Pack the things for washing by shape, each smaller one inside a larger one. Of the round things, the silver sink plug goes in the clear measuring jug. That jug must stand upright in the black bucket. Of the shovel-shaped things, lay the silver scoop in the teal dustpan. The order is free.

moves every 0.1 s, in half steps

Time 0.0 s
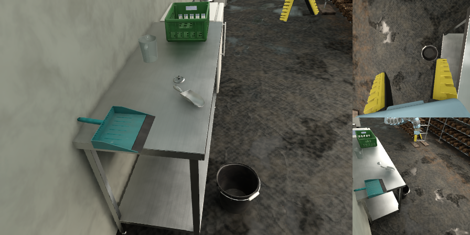C540 R613597505514596474401511489092e586551574

hold
B502500498
B508500494
B516500488
B525500482
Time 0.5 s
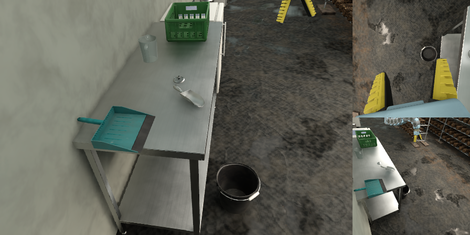C540 R607597501513596474401511491092e583551571

B532500477
B539501471
B546503466
B552504462
B557505459
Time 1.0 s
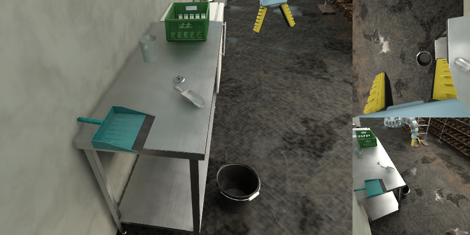C540 R578597480510596473401511504092e564551554

B561508456
B564511453
B567514451
B567516451
B567518451
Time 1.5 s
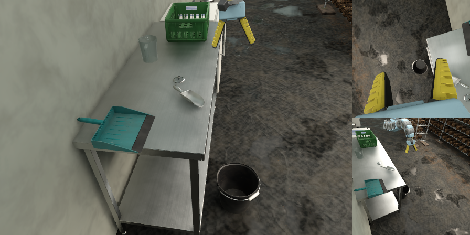C540 R536597453505596471403511522092e535551528

B565521451
B562523452
B559524455
B554525458
B549524460
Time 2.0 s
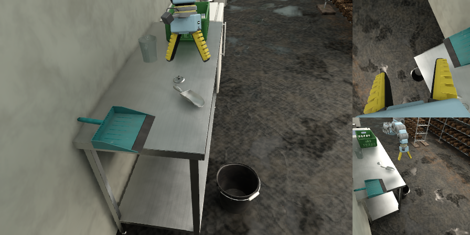C540 R498597433500596471408511538092e510551507

B543522464
B536521469
B529519475
B523515480
B517510485
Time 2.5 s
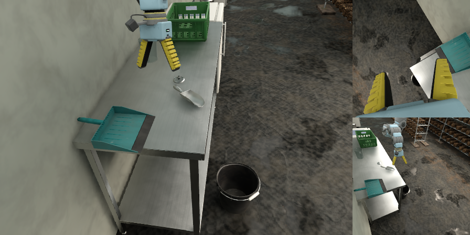C540 R477597424497596471413511548092e495551496

B510506491
hold
hold
hold
hold
hold
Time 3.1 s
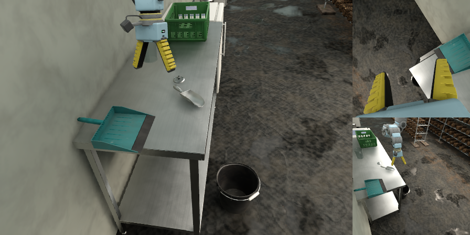C540 R475597424496596471413511549092e493551495

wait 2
R497500499500502500500
R495500498500504500500
R494500496497506499500
R492500497497508499500
R490502498497510499500
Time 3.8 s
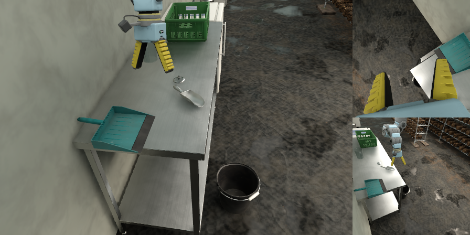C540 R474597423495595470416512552092e493551495

R487502496497512499500
R483504497497516499500
R482504496496518500500
R480506497496520500500
R478506496495522498500
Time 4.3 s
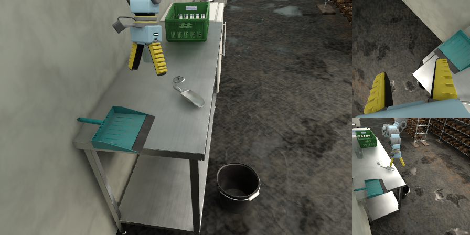C540 R469598422491594468425515564092e492551495

R475508499496524497500
R474512502496526497500
R471514501495528498500
R470516502494530496500
R467518506494532496500
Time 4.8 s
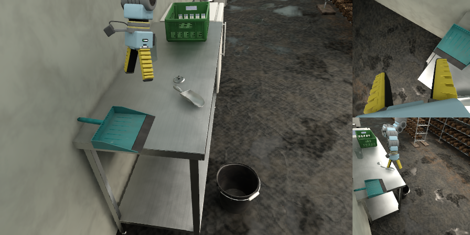C540 R461602422486594467444520581092e490553496

R467524510495534496500
R469530514495536496500
R468534516495540496500
R466540522496542493500
R468544525496542493500
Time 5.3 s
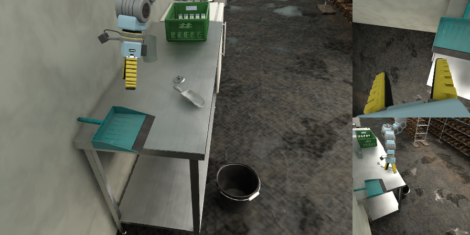C540 R452611426480593470478525594092e488557498

R472548528499544494500
R474554533499546494500
R480554531498544496500
R500540509496530500500
R521520480492516506500
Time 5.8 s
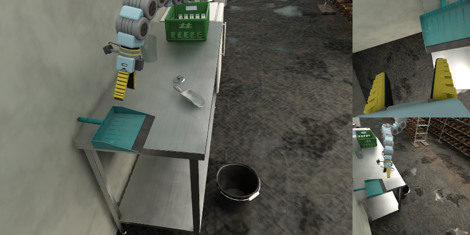C540 R447624433474594477516528595092e488562499

R533516472491510509500e649732361
R537528484491516509500e667724361
R540570520494530505500e679722372
R552618561499540503500
R562646585504548500500
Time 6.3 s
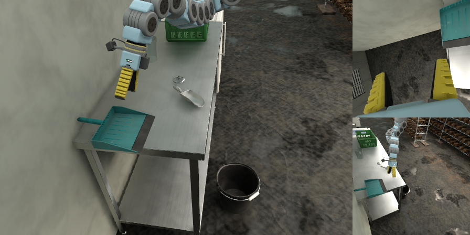C540 R451615417467588464509540591092e501580485

R572662605508550498500
R582662615512550496500
R583652617513546498500
R580630612515540499500
R568602598514532502500e624576497
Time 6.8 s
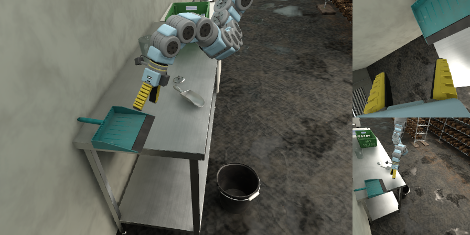C540 R465639434460588476534539586092e534607477

R551566573513522503500
R535546563513518503500
R540550569514516502500
R540546574515516503500e565526512
R539544577517516503500
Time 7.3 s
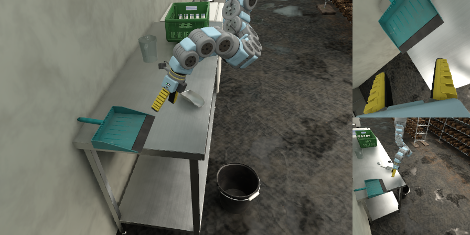C540 R476655455455589493549531582092e554618481

R541542580516516501500
R538538584516516501500e554520522
R538536586519514502500e551514521
R536530583519512502500e545522522
R532526585519512502500e540526525
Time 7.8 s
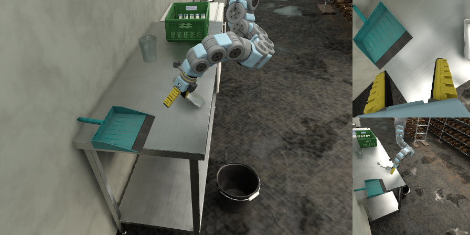C540 R487666478455588512560520578092e568624487

R532522585519512502500e538522526
R529516579517510503500e535520525
R528514576517508503500e533520526
R524512573517508503500e528518524
R523508567517508503500e524514521
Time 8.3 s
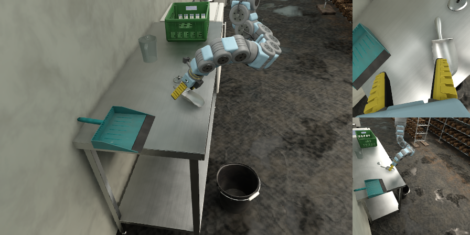C540 R495671501455584529567510574092e578630494

R522504561516508501500e523514519
R519504555514506502500e518512518
R517502550512506501500e515510517
R514500545510504502500e513510516
R511498535510504502500e510508511
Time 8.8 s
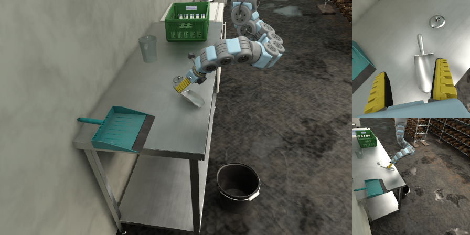C540 R499672516455579541571503571092e583632500

R509498527507504501500
R506500520505502502500
R506500515504500500500
hold
hold
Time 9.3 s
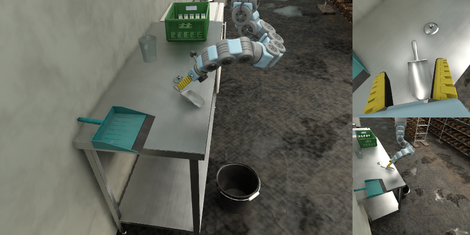C540 R501672521456577545572500570092e585634502

hold
R493518499500504500476
R486536498500506500460
R482548500500508500460
R482554500500508500462
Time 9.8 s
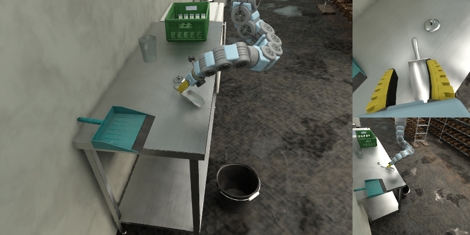C540 R499679521458577548575500567056e581638502

R485552501
R490548503e493516508
R493540504e496510506
R495530503
R499518503
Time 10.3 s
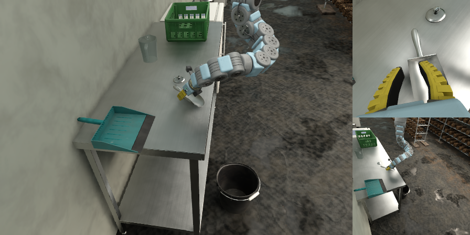C540 R496691522458577549576499565037e578644504

hold
hold
R500498500498500501463
hold
hold
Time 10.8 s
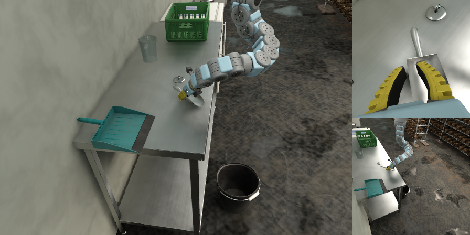C540 R496692522458577548576500565018e578644504

hold
hold
hold
hold
hold
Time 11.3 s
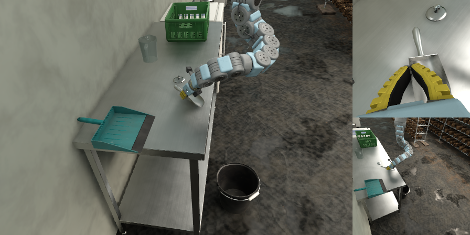C540 R496691522458577548576500565000e578643504

R500480500
R499456498500498500500
R487436489502492499500
R473424478502482499500
R454424463501470502500e479472477
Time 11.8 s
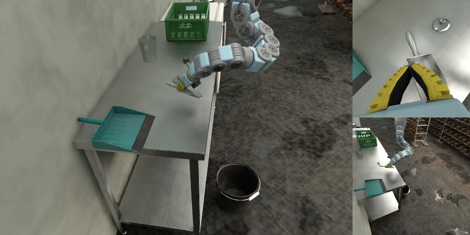C540 R492676518454578543568500573000e577637501

R441436451501462502500e473482482
R433454444501456502500e469482482
R428466438501454502500
R427480436501452502500e455498492
R423492434498452501500
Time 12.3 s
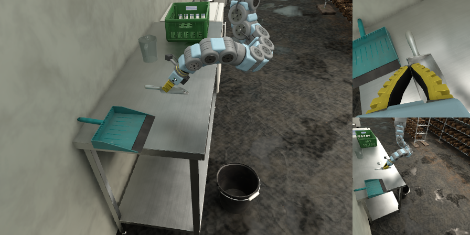C540 R473666502440577522533499594000e567633496

R422498435498454501500
R426498435498454501500e444498500
R440498448499462503500e449510506
R452498459496470502500e455512509
R460500462496474502500e451528518
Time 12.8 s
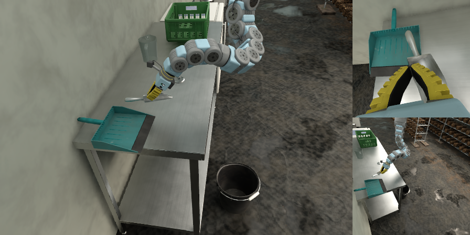C540 R456666487436577500499500600000e552634496

R458500463498474501500e438544532
R458500461500474500500e424544541
R454500458500472500500e417536545
R453502457499470498500e414524547
R444498452497466499500e403512552
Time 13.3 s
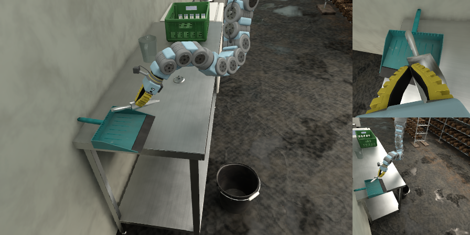C540 R444666475439577484474499596000e532644505

R440498448498462501500e396502556
R451502458498468501500e415498548
R469502471497478499500e440494536
R484498486497488499500e467494519
Re490500507
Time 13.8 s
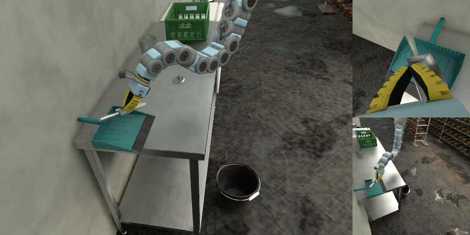C540 R434666467443577471454499589000e512643515

hold
hold
R494522496e494508510
R487546493500502500500e489514517
R488558495e487518522
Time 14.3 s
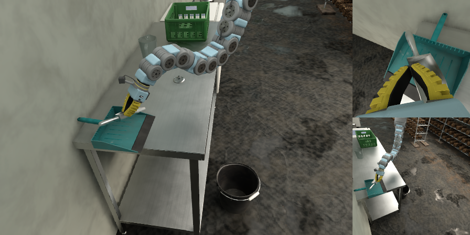C540 R432673466443577471455500589000e510644517

R491560496e489520526
R495558498e492520524
R498552501e495516521
R500544500e496512518
R500538500500500500530
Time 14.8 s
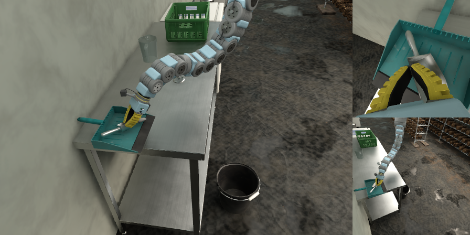C540 R431688466443577472455500589000e508649523

R500520500
hold
hold
hold
hold
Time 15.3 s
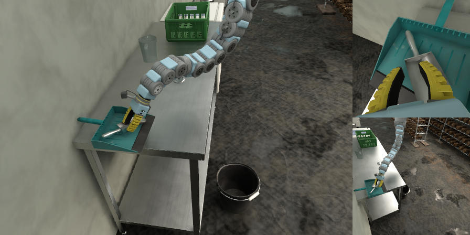C540 R431689466443577471455500589037e509650523

hold
hold
R500496500
R500486500e499486498
R499474498e499472498
R499462498e497460499
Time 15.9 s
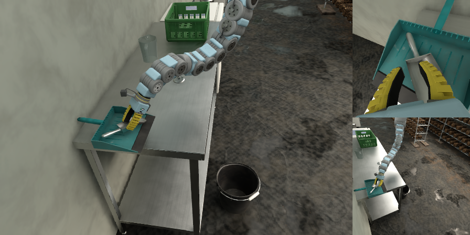C540 R431686465443577471455500589037e509647523

R500452500e498454501
R500446500e497452499
R500452500e499456498
R500456500e499458498
R500462500e500460500
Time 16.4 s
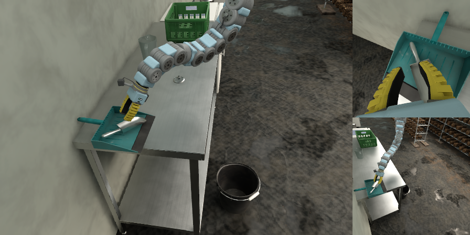C540 R431673466443577471455500589037e508634523

R499460498e500458500
R500458500e500458500
R500456500e500458500
R500460500e500458500
R500460500e500458500
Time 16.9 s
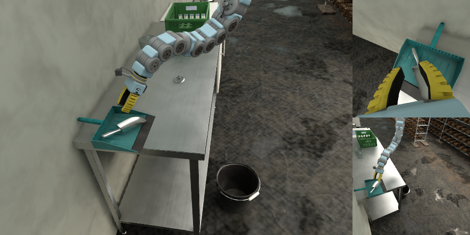C540 R431661465443577471455500589037e508623523

R500464500e500460500
R500476500e502468499
R500488500
hold
hold
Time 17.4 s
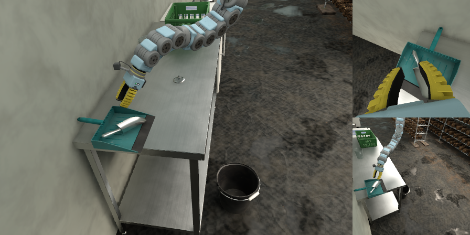C540 R431656466443577471455500589037e508616523

hold
hold
R500500500 B499500500
B495497500
B487491500
B477484500
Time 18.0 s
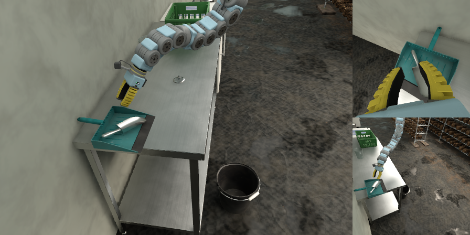C540 R432655468443577471455500589037e509616526

B468477500
B460471500
B454467500
B450465499
B449464499
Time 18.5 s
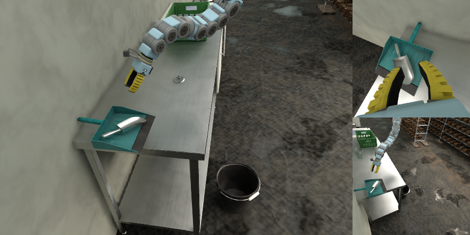C540 R437656496443577471455500589037e514616553

B449463500
B450464500
B454467500
B460472500
B468477500
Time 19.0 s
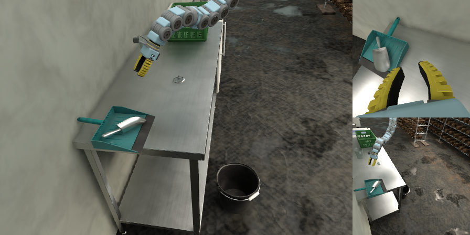C540 R443656528443577471455500589037e521616585

B476482500
B485490500
hold
hold
hold
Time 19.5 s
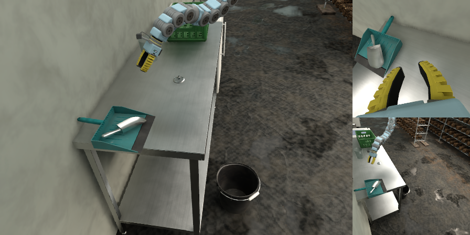C540 R445655536443577471455500589037e522616593

hold
hold
R519506515
R540512534500498500500e522516552
R560522552e529518582
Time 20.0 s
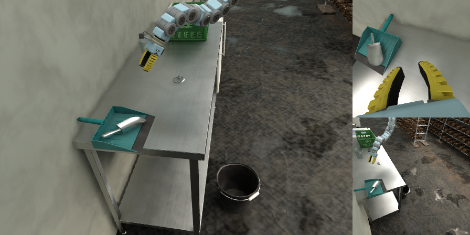C540 R449656539443577471454500589037e525618598

R572526562500498500500e538522595
R582526564500496500500
R583528565500496500500
R582530568
R582528568500496500500e571522581
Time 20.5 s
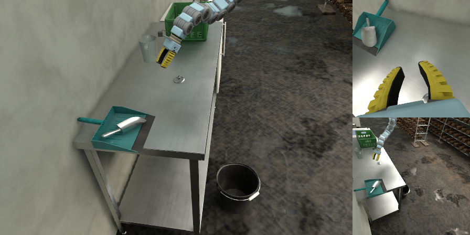C540 R471663557443577470452500588037e539624623

R579528567e564510586
R579534567499498498505e556500591
R578534564499496498500e561500583
R573534559500496500506e568504571
R558530547
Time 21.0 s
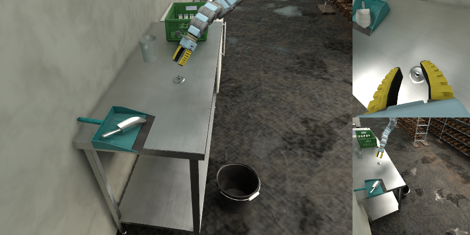C540 R492671574444577468450500586045e556626645

R541522531
R518510513
R505504506
hold
hold
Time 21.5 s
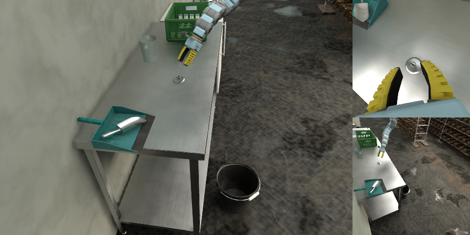C540 R497674579444576467449500586045e561626649

R491514496500490500500
R482528491500480500497
R475540486499474498500e437480521
R471550483499470498500e416468521
R468550485498474501500
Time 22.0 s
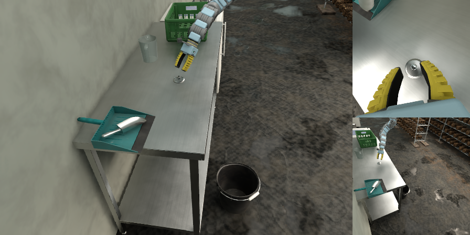C540 R492683576452577458434500575043e549623653

R476552488500484500500
R486548491500492500500e474508489
R494538492e481506489
R498520496e490504494
R499506498e497502499
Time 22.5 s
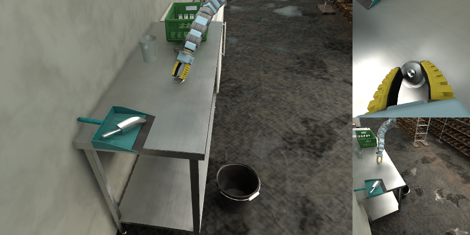C540 R488694574455577454428500570043e541624651

hold
R500500500500500500460
R500500500500500500460
R500500500500500500460
R500500500500500500472
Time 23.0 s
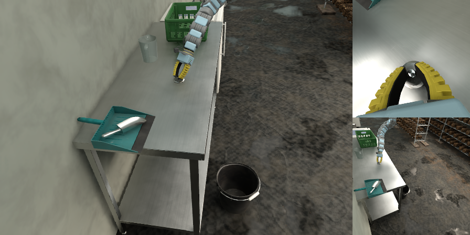C540 R488694573455576454428500570018e541624651

hold
hold
hold
hold
R498478501
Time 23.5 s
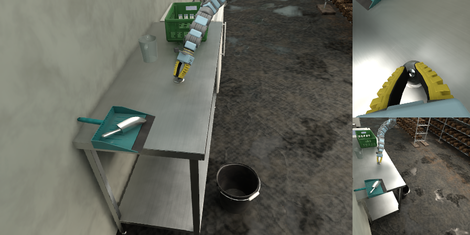C540 R488693574455577454428500570015e541623651

R496450502502502499500
R491422509503512496500e492452506
R488406515505522493500e495446503
R481404528507532487500e488450495
R474408538510542484500
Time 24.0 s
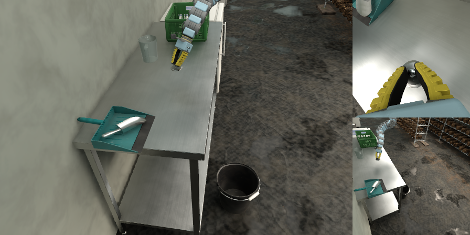C540 R486673577453581464440501580015e539611652

R472412546511548483500
R467412549511550481500
R462422558508552480500
R456438568507554478500
R452458577506554477500e442466492
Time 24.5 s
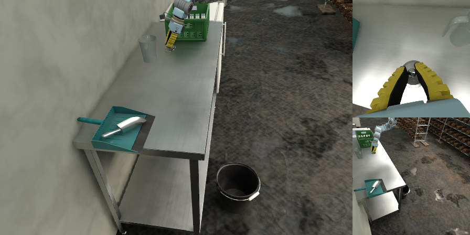C540 R476651593458590492483501599015e530603647

R447474581504554478500e437454505
R445488589501552479500e445460515
R442496593498552479500e453472517
R444498592496552479500
R441496591495550482500
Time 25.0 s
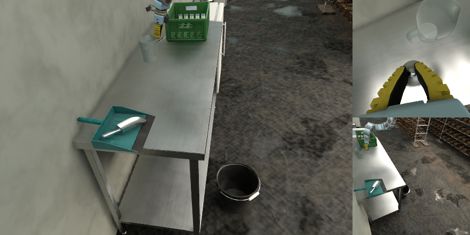C540 R461648617478597506532501595015e516594651

R445500589494548483500
R444498587492548484500
R446500584490548485500
R447498581489546488500
R458500567493536490500
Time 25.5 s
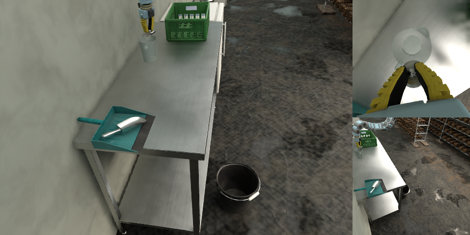C540 R446648640497600502570501571015e502589653

R468498548495526494500
R483500524496516497500
R492500511
hold
hold
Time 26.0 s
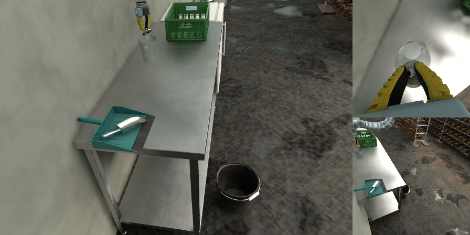C540 R441648647500600500579500561015e498586652

R499522503510500506500
R498546505517500511500
R500566504514500511500
R495576503509500509500
R500586500
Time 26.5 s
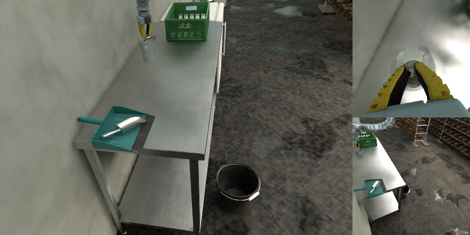C540 R441661648494599509579499561015e501595648

R501586502
R500578500
R500570500
R500558500
R502546499
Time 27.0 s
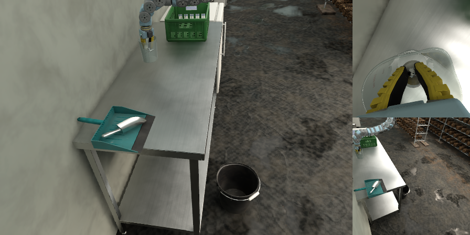C540 R441682648493599510579499561015e501605642

R498536501
R500530500500500500523
R499518498
R497504499
hold
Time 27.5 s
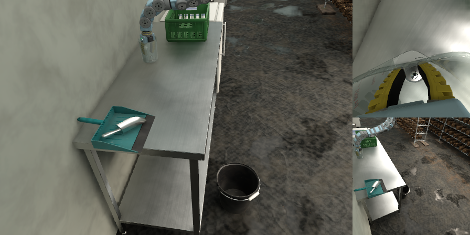C540 R441688648493599510579500561031e500607639

hold
hold
R499500498
hold
R499500498
R497500499
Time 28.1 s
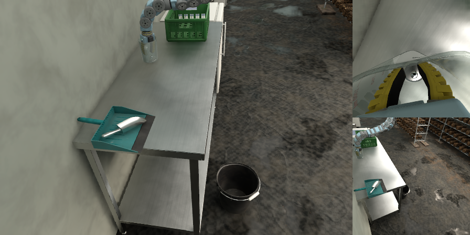C540 R441689648493599510579500561031e500607639

hold
hold
hold
hold
R501478502
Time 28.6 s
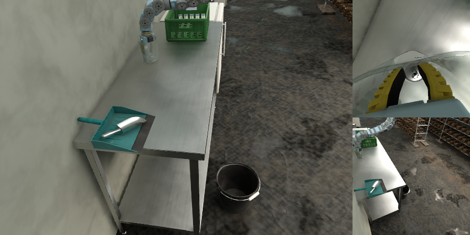C540 R441688648493599510579499561031e499607638

R501452502
R499430503
R503416501500500500504
R502406504500492500500
R499406498497484499512e500450531
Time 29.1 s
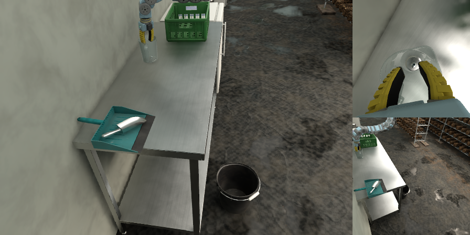C540 R441666648491599510576500565041e503600648

R498414487499472498500
R501432475499460498507
R502462461499452498500
R502490452499450498508
R505504444499448498500
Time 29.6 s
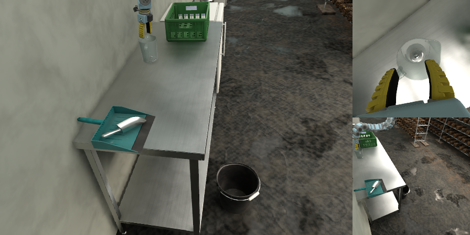C540 R441654639488599506544500590062e504594651

R504506446499448498507
R504506451499452498500
R503504453499456498503
R504504464500466500500
R502502474498476501500
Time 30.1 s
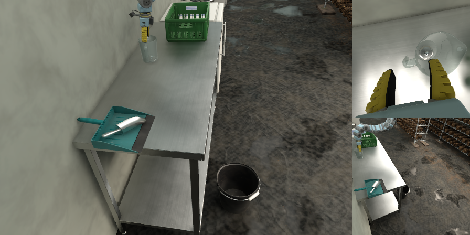C540 R442656627488599501506500600073e504596646

R503500487498488501500
R499498498500496500500
R499500503
R500500500
hold
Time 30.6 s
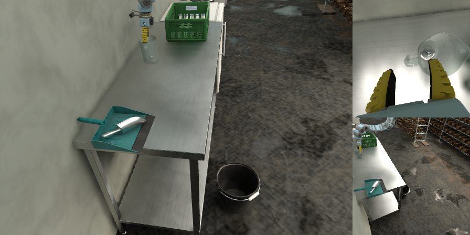C540 R443656626488599500502500600073e504596645

hold
hold
R501500502
hold
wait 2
R496520502500504500500
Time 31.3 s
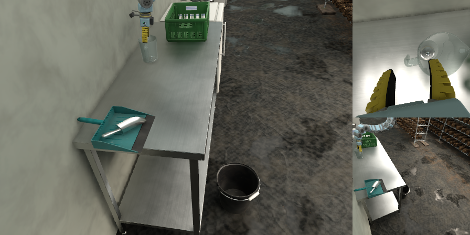C540 R442656626487599500503500600073e504596646

R495542503500508500500
R496556500500508500500
R496560502
R500552500
R500542500
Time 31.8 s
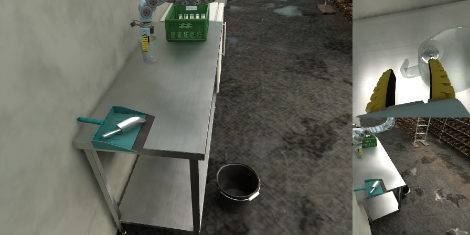C540 R442670626488599501507500600073e504602641

R500524500
hold
hold
R500500500500500500460
R500500500500500500460
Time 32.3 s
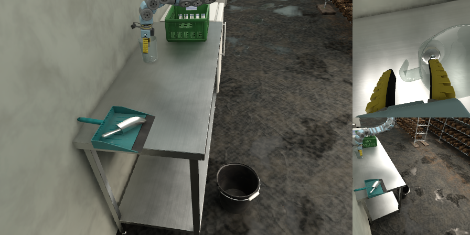C540 R442672626488599501507500600069e505604641

R500500500500500500460
R501500502500500500460
R500500500500500500460
R502502499500500500490
R502502499500500500490
R501502502500500500490
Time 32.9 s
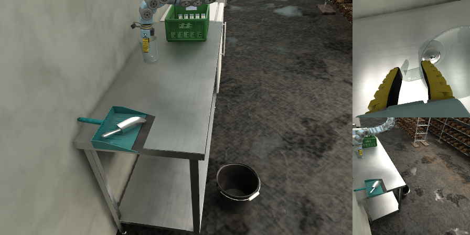C540 R442672626488599501507500600045e505604641

hold
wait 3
R502482499
R500458500
R498432501
R498414501
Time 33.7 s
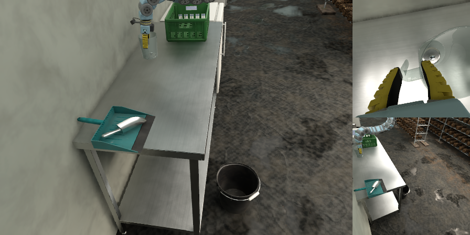C540 R442664627487599501507500600045e504600644

R498410501499500498500
R496416502
R498434501
R496454500
R498476501
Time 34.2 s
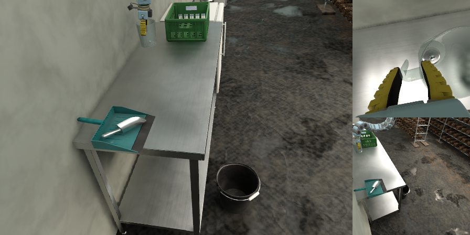C540 R442645627488599500507501600045e501590647

hold
hold
hold
hold
B502501504
B504502510
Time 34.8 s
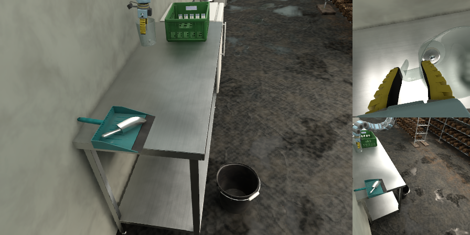C540 R442644626488599500507501600045e501590647

B505504517
R500498500503500501500 B507505523
B510506530
B513508537
B515510543
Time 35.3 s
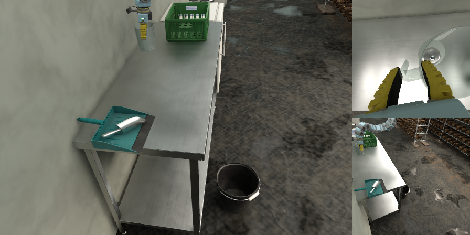C540 R444644604488599500497500600045e501590630

B518510548
B521510554
B524512559
B527512564
B530511568
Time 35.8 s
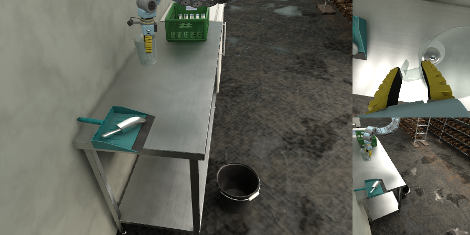C540 R454644557488599497476500597045e504590595

B533510572
B536509575
B539508578
B541506580
B543503581
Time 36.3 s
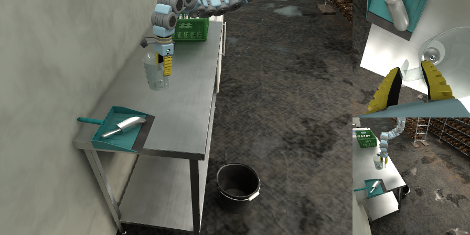C540 R478643496489599494449500586045e515590547

B544500582
B544498583
B543495583
B542492582
B541490581
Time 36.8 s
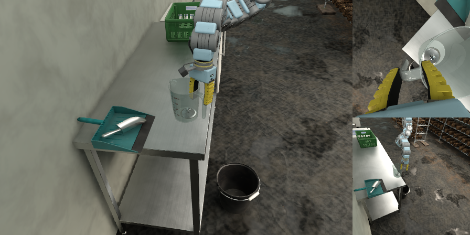C540 R515643441492599491424500565045e535590500

B539487579
B537485577
B534485574
B531484570
B527483566
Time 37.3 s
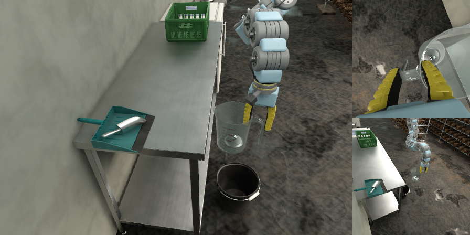C540 R557644403495599489409500541045e559590466

B524484562
B521485557
B517485551
B514486546
B512488540
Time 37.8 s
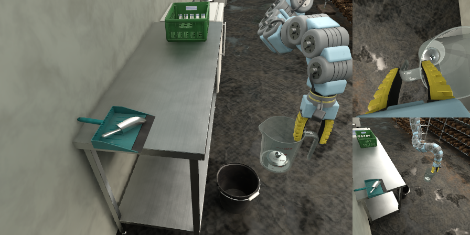C540 R590644386497599488402500521045e578590448

B510490534
B508492527
B505494520
B503496514
B502498507
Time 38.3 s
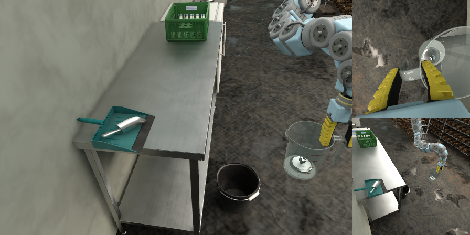C540 R605644382499599488401500511045e587590442

hold
hold
hold
R496498502
R480498515500502500500
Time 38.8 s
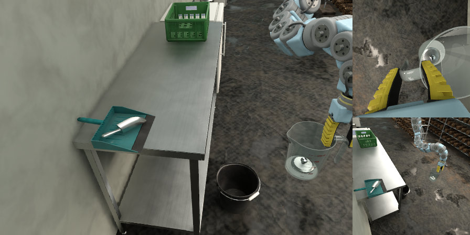C540 R605643382499599488401500511045e587590442

R462500531500506500500
R441500548501510502500e437494544
R429498559501512502500
R420500563500512500500
R419502566502512499500
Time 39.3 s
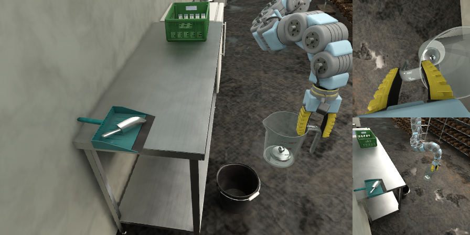C540 R589644395497599487402500519045e569590455

R419498566502512499500
R418498567503512501500
R418504569503514501500
R424510571502514499500
R433520575502514499500
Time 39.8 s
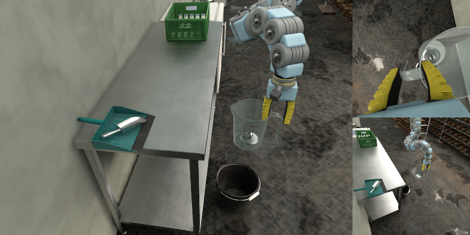C540 R568644413496599488405500531045e551589474

R445528577501514502500e470524581
R461544578501516502500e487544581
R475558578502516499500e496544581
R494568573502514499500e507538575
R508574568501514502500e525550570
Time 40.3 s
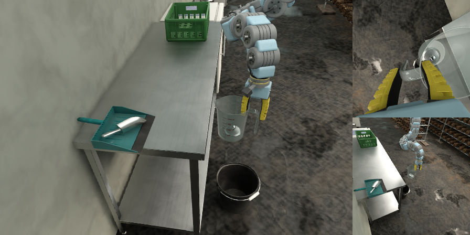C540 R558658434495599489410501544045e548598497

R518576565501514502500e534554566
R521576563501512502500e534546566
R522576561501512502500
R525576561502512499500e538548561
R523576562500512500500e543552561
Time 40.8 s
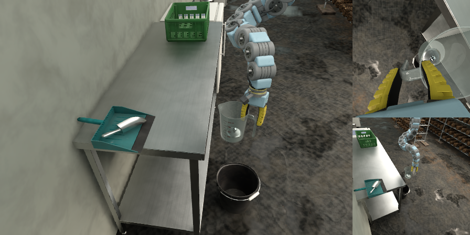C540 R564680452493599490416500555045e557612514

R525576561500514500500
R521576563501514502500
R522576561501512502500
R524578564503512501500
R523576562501512502500
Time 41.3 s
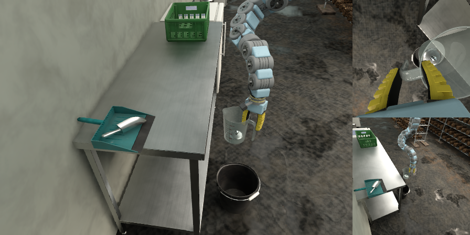C540 R570703469492599491424500565045e565623529

R523576562500512500500
R523576562500512500500
R523576562501514502500
R524574560503514501500
R523576562503512501500e541540540
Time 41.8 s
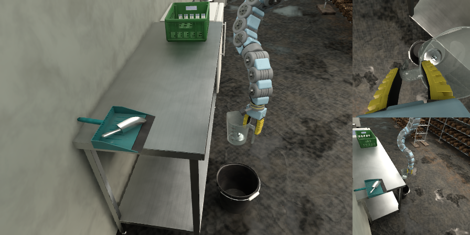C540 R576725486491599491432500573045e572634541

R523576562501512502500e548540541
R523574562500512500500e548536536
R520568557502512499500e546532528
R518552545503510501500
R515534528
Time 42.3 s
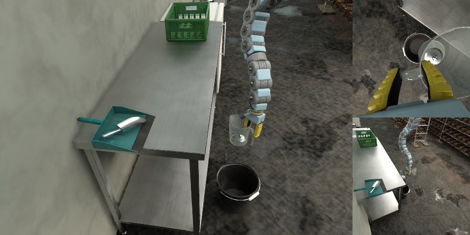C540 R582744502490599492440500580045e584643550

R506516517
R501504506502502499500
hold
hold
R501498502501500502500
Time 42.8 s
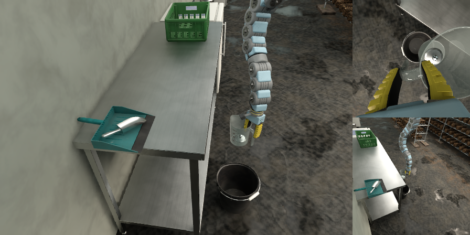C540 R583747504491599493441500581045e585644551

hold
R500500500
R497506499e500506500
R500514500e500516500
R500524500e500524500
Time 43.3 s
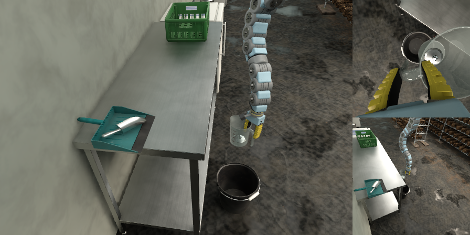C540 R583748504490599493441500581045e586646551

R500532500e500532500
R500540500e500540500
R500546500e502544499
R500552500e503548496
R500550500e501546497
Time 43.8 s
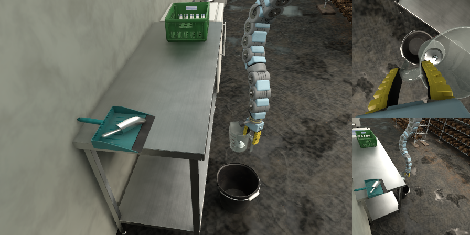C540 R583761504490599493441500581045e586657550

R500544500e502544499
R500540500e501542502
R500540500e501542502
R498542501e500542500
R500542500e500542500
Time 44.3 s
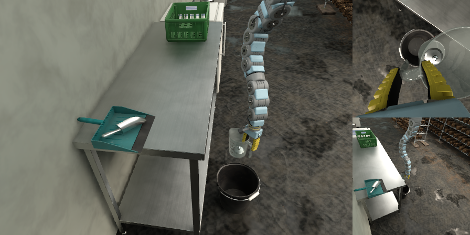C540 R583773504490599493441500581045e586670550

R500542500e500542500
R500544500e502542499
R500540500e500540500
R500540500e500540500
R500538500e501540502
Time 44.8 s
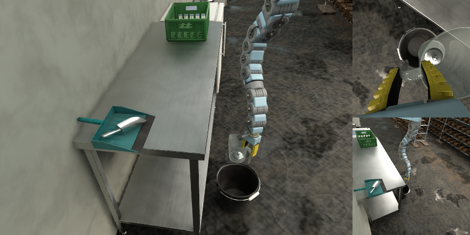C540 R583785504490599493441500581045e586682550

R500538500e501540502
R500540500e500540500
R500540500e500540500
R500540500e501540502
R500540500e501542502
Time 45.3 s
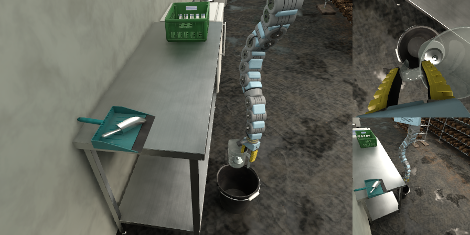C540 R583797504490599493441500581045e586693550

R500544500e500544500
R500544500e500544500
R500542500e501542502
R500540500e501542502
R500536500e499540503
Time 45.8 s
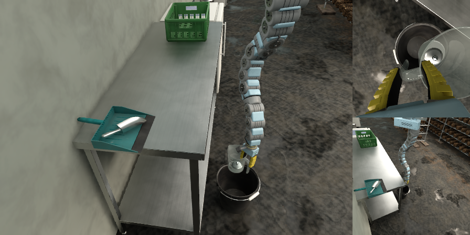C540 R583809504490599493441500581045e586705550

R500528500e498534505
R500520500e499524503
R500512500e500512500
Re502504499
hold
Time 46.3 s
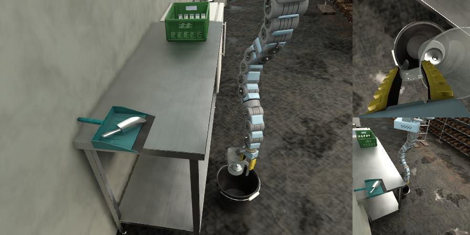C540 R583814504490599493441500581045e586711551

hold
R497518499
R497536499
R497548499
R499556498
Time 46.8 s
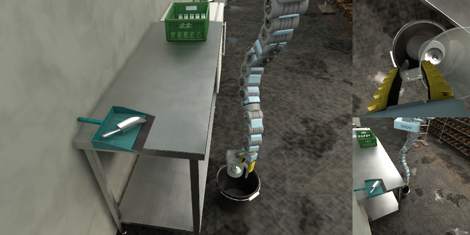C540 R582821504490599492441500581045e586714547

R499560498
R500558500e519528454
R502546499e519522459
R503530501e513514469
R500514500e506506481
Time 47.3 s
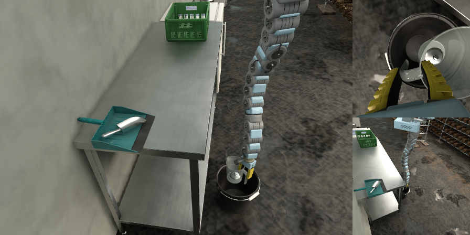C540 R582835504490599492441500581045e590721536

Re502502495
hold
hold
hold
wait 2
R498502501
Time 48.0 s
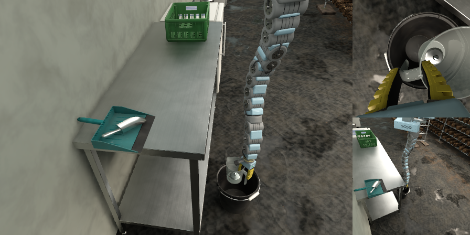C540 R582836504490599493441500581045e590721536

hold
hold
hold
hold
R500504500
R500512500e501512502
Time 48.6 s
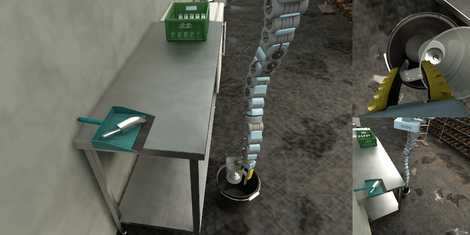C540 R582836504490599493441500581045e591722535

R501522497e500524504
R499530498e500534504
R500538500e501540502
R501548502e502544495
R500554500e504548487
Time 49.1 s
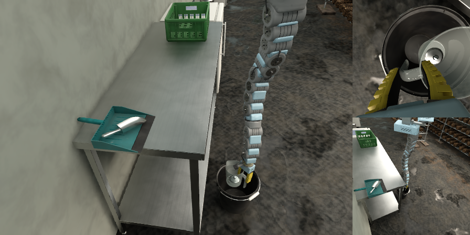C540 R582847504490599493441500581045e591731535

R499546498e501544493
R501538497e500540500
R499540503e501540502
R500540500e501542502
R499540498e501542502
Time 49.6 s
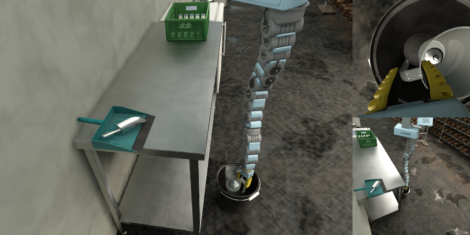C540 R582859504490599493441500581045e591744534

R500542500e500542500
R500542500e500542500
R500542500e502542499
R500540500e501540502
R500540500e499540503
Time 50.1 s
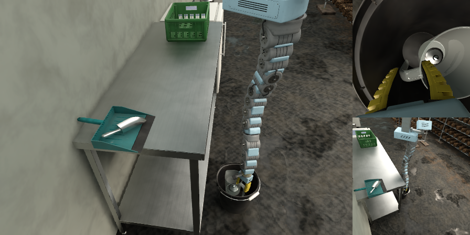C540 R582871504490599493441500581045e591755534

R500544500e500542500
R500542500e501544502
R500542500e501542502
R500542500e500542500
R499542498e502542499
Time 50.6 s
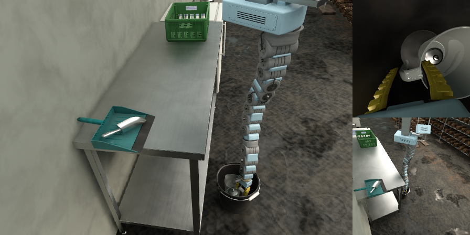C540 R582883504490599493441500581045e591768534

R500542500e501542502
R501542502e501542502
R500538500e500540504
R500530500e497538513
R500522500e498528514
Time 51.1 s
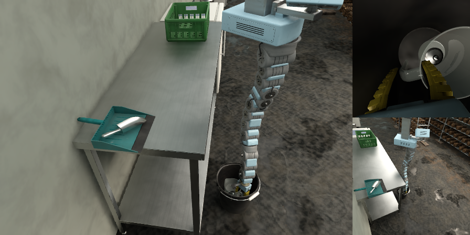C540 R582894504490599493441500581045e591779535

R500514500e498516505
Re500504500
R498500501
hold
hold
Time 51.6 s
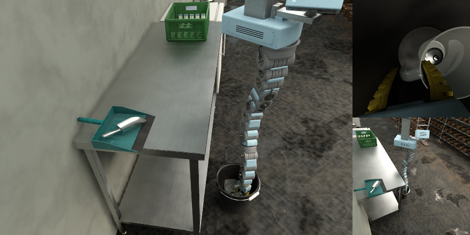C540 R582895504490599493441500581045e590781536

hold
R500502500500500500515
hold
hold
hold
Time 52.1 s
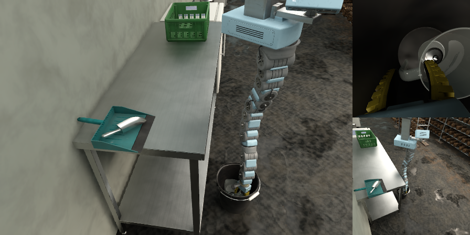C540 R582896504490599493441500581058e590781536

R500492500
R500472500
R501454502
R503442501e489474544
R501434497e489470544
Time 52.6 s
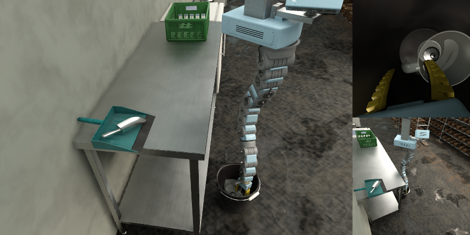C540 R582886504490599493441500581058e588777544

R500424496499500498500e484464544
R498414496e479458542
R497406499e475452540
R499400498e474448533
R501402497e474448524
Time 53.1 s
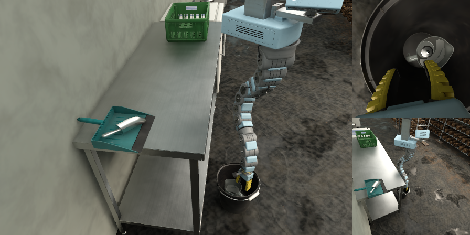C540 R582861504491599493441500581058e582764555

R501412497e475450517
R501434497
R500458500
R500482500
hold
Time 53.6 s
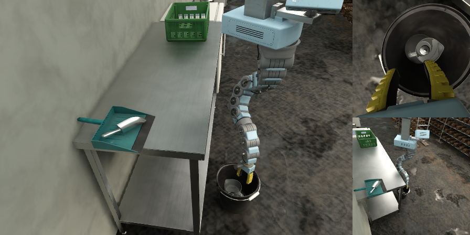C540 R582846504491599493441500581058e578755558

hold
hold
hold
hold
hold
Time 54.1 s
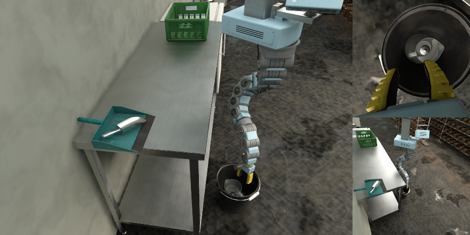C540 R582846504491599493441500581058e578755558

hold
hold
hold
hold
hold
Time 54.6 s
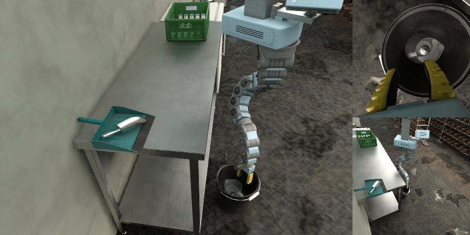C540 R582846504491599493441500581058e578755558

done
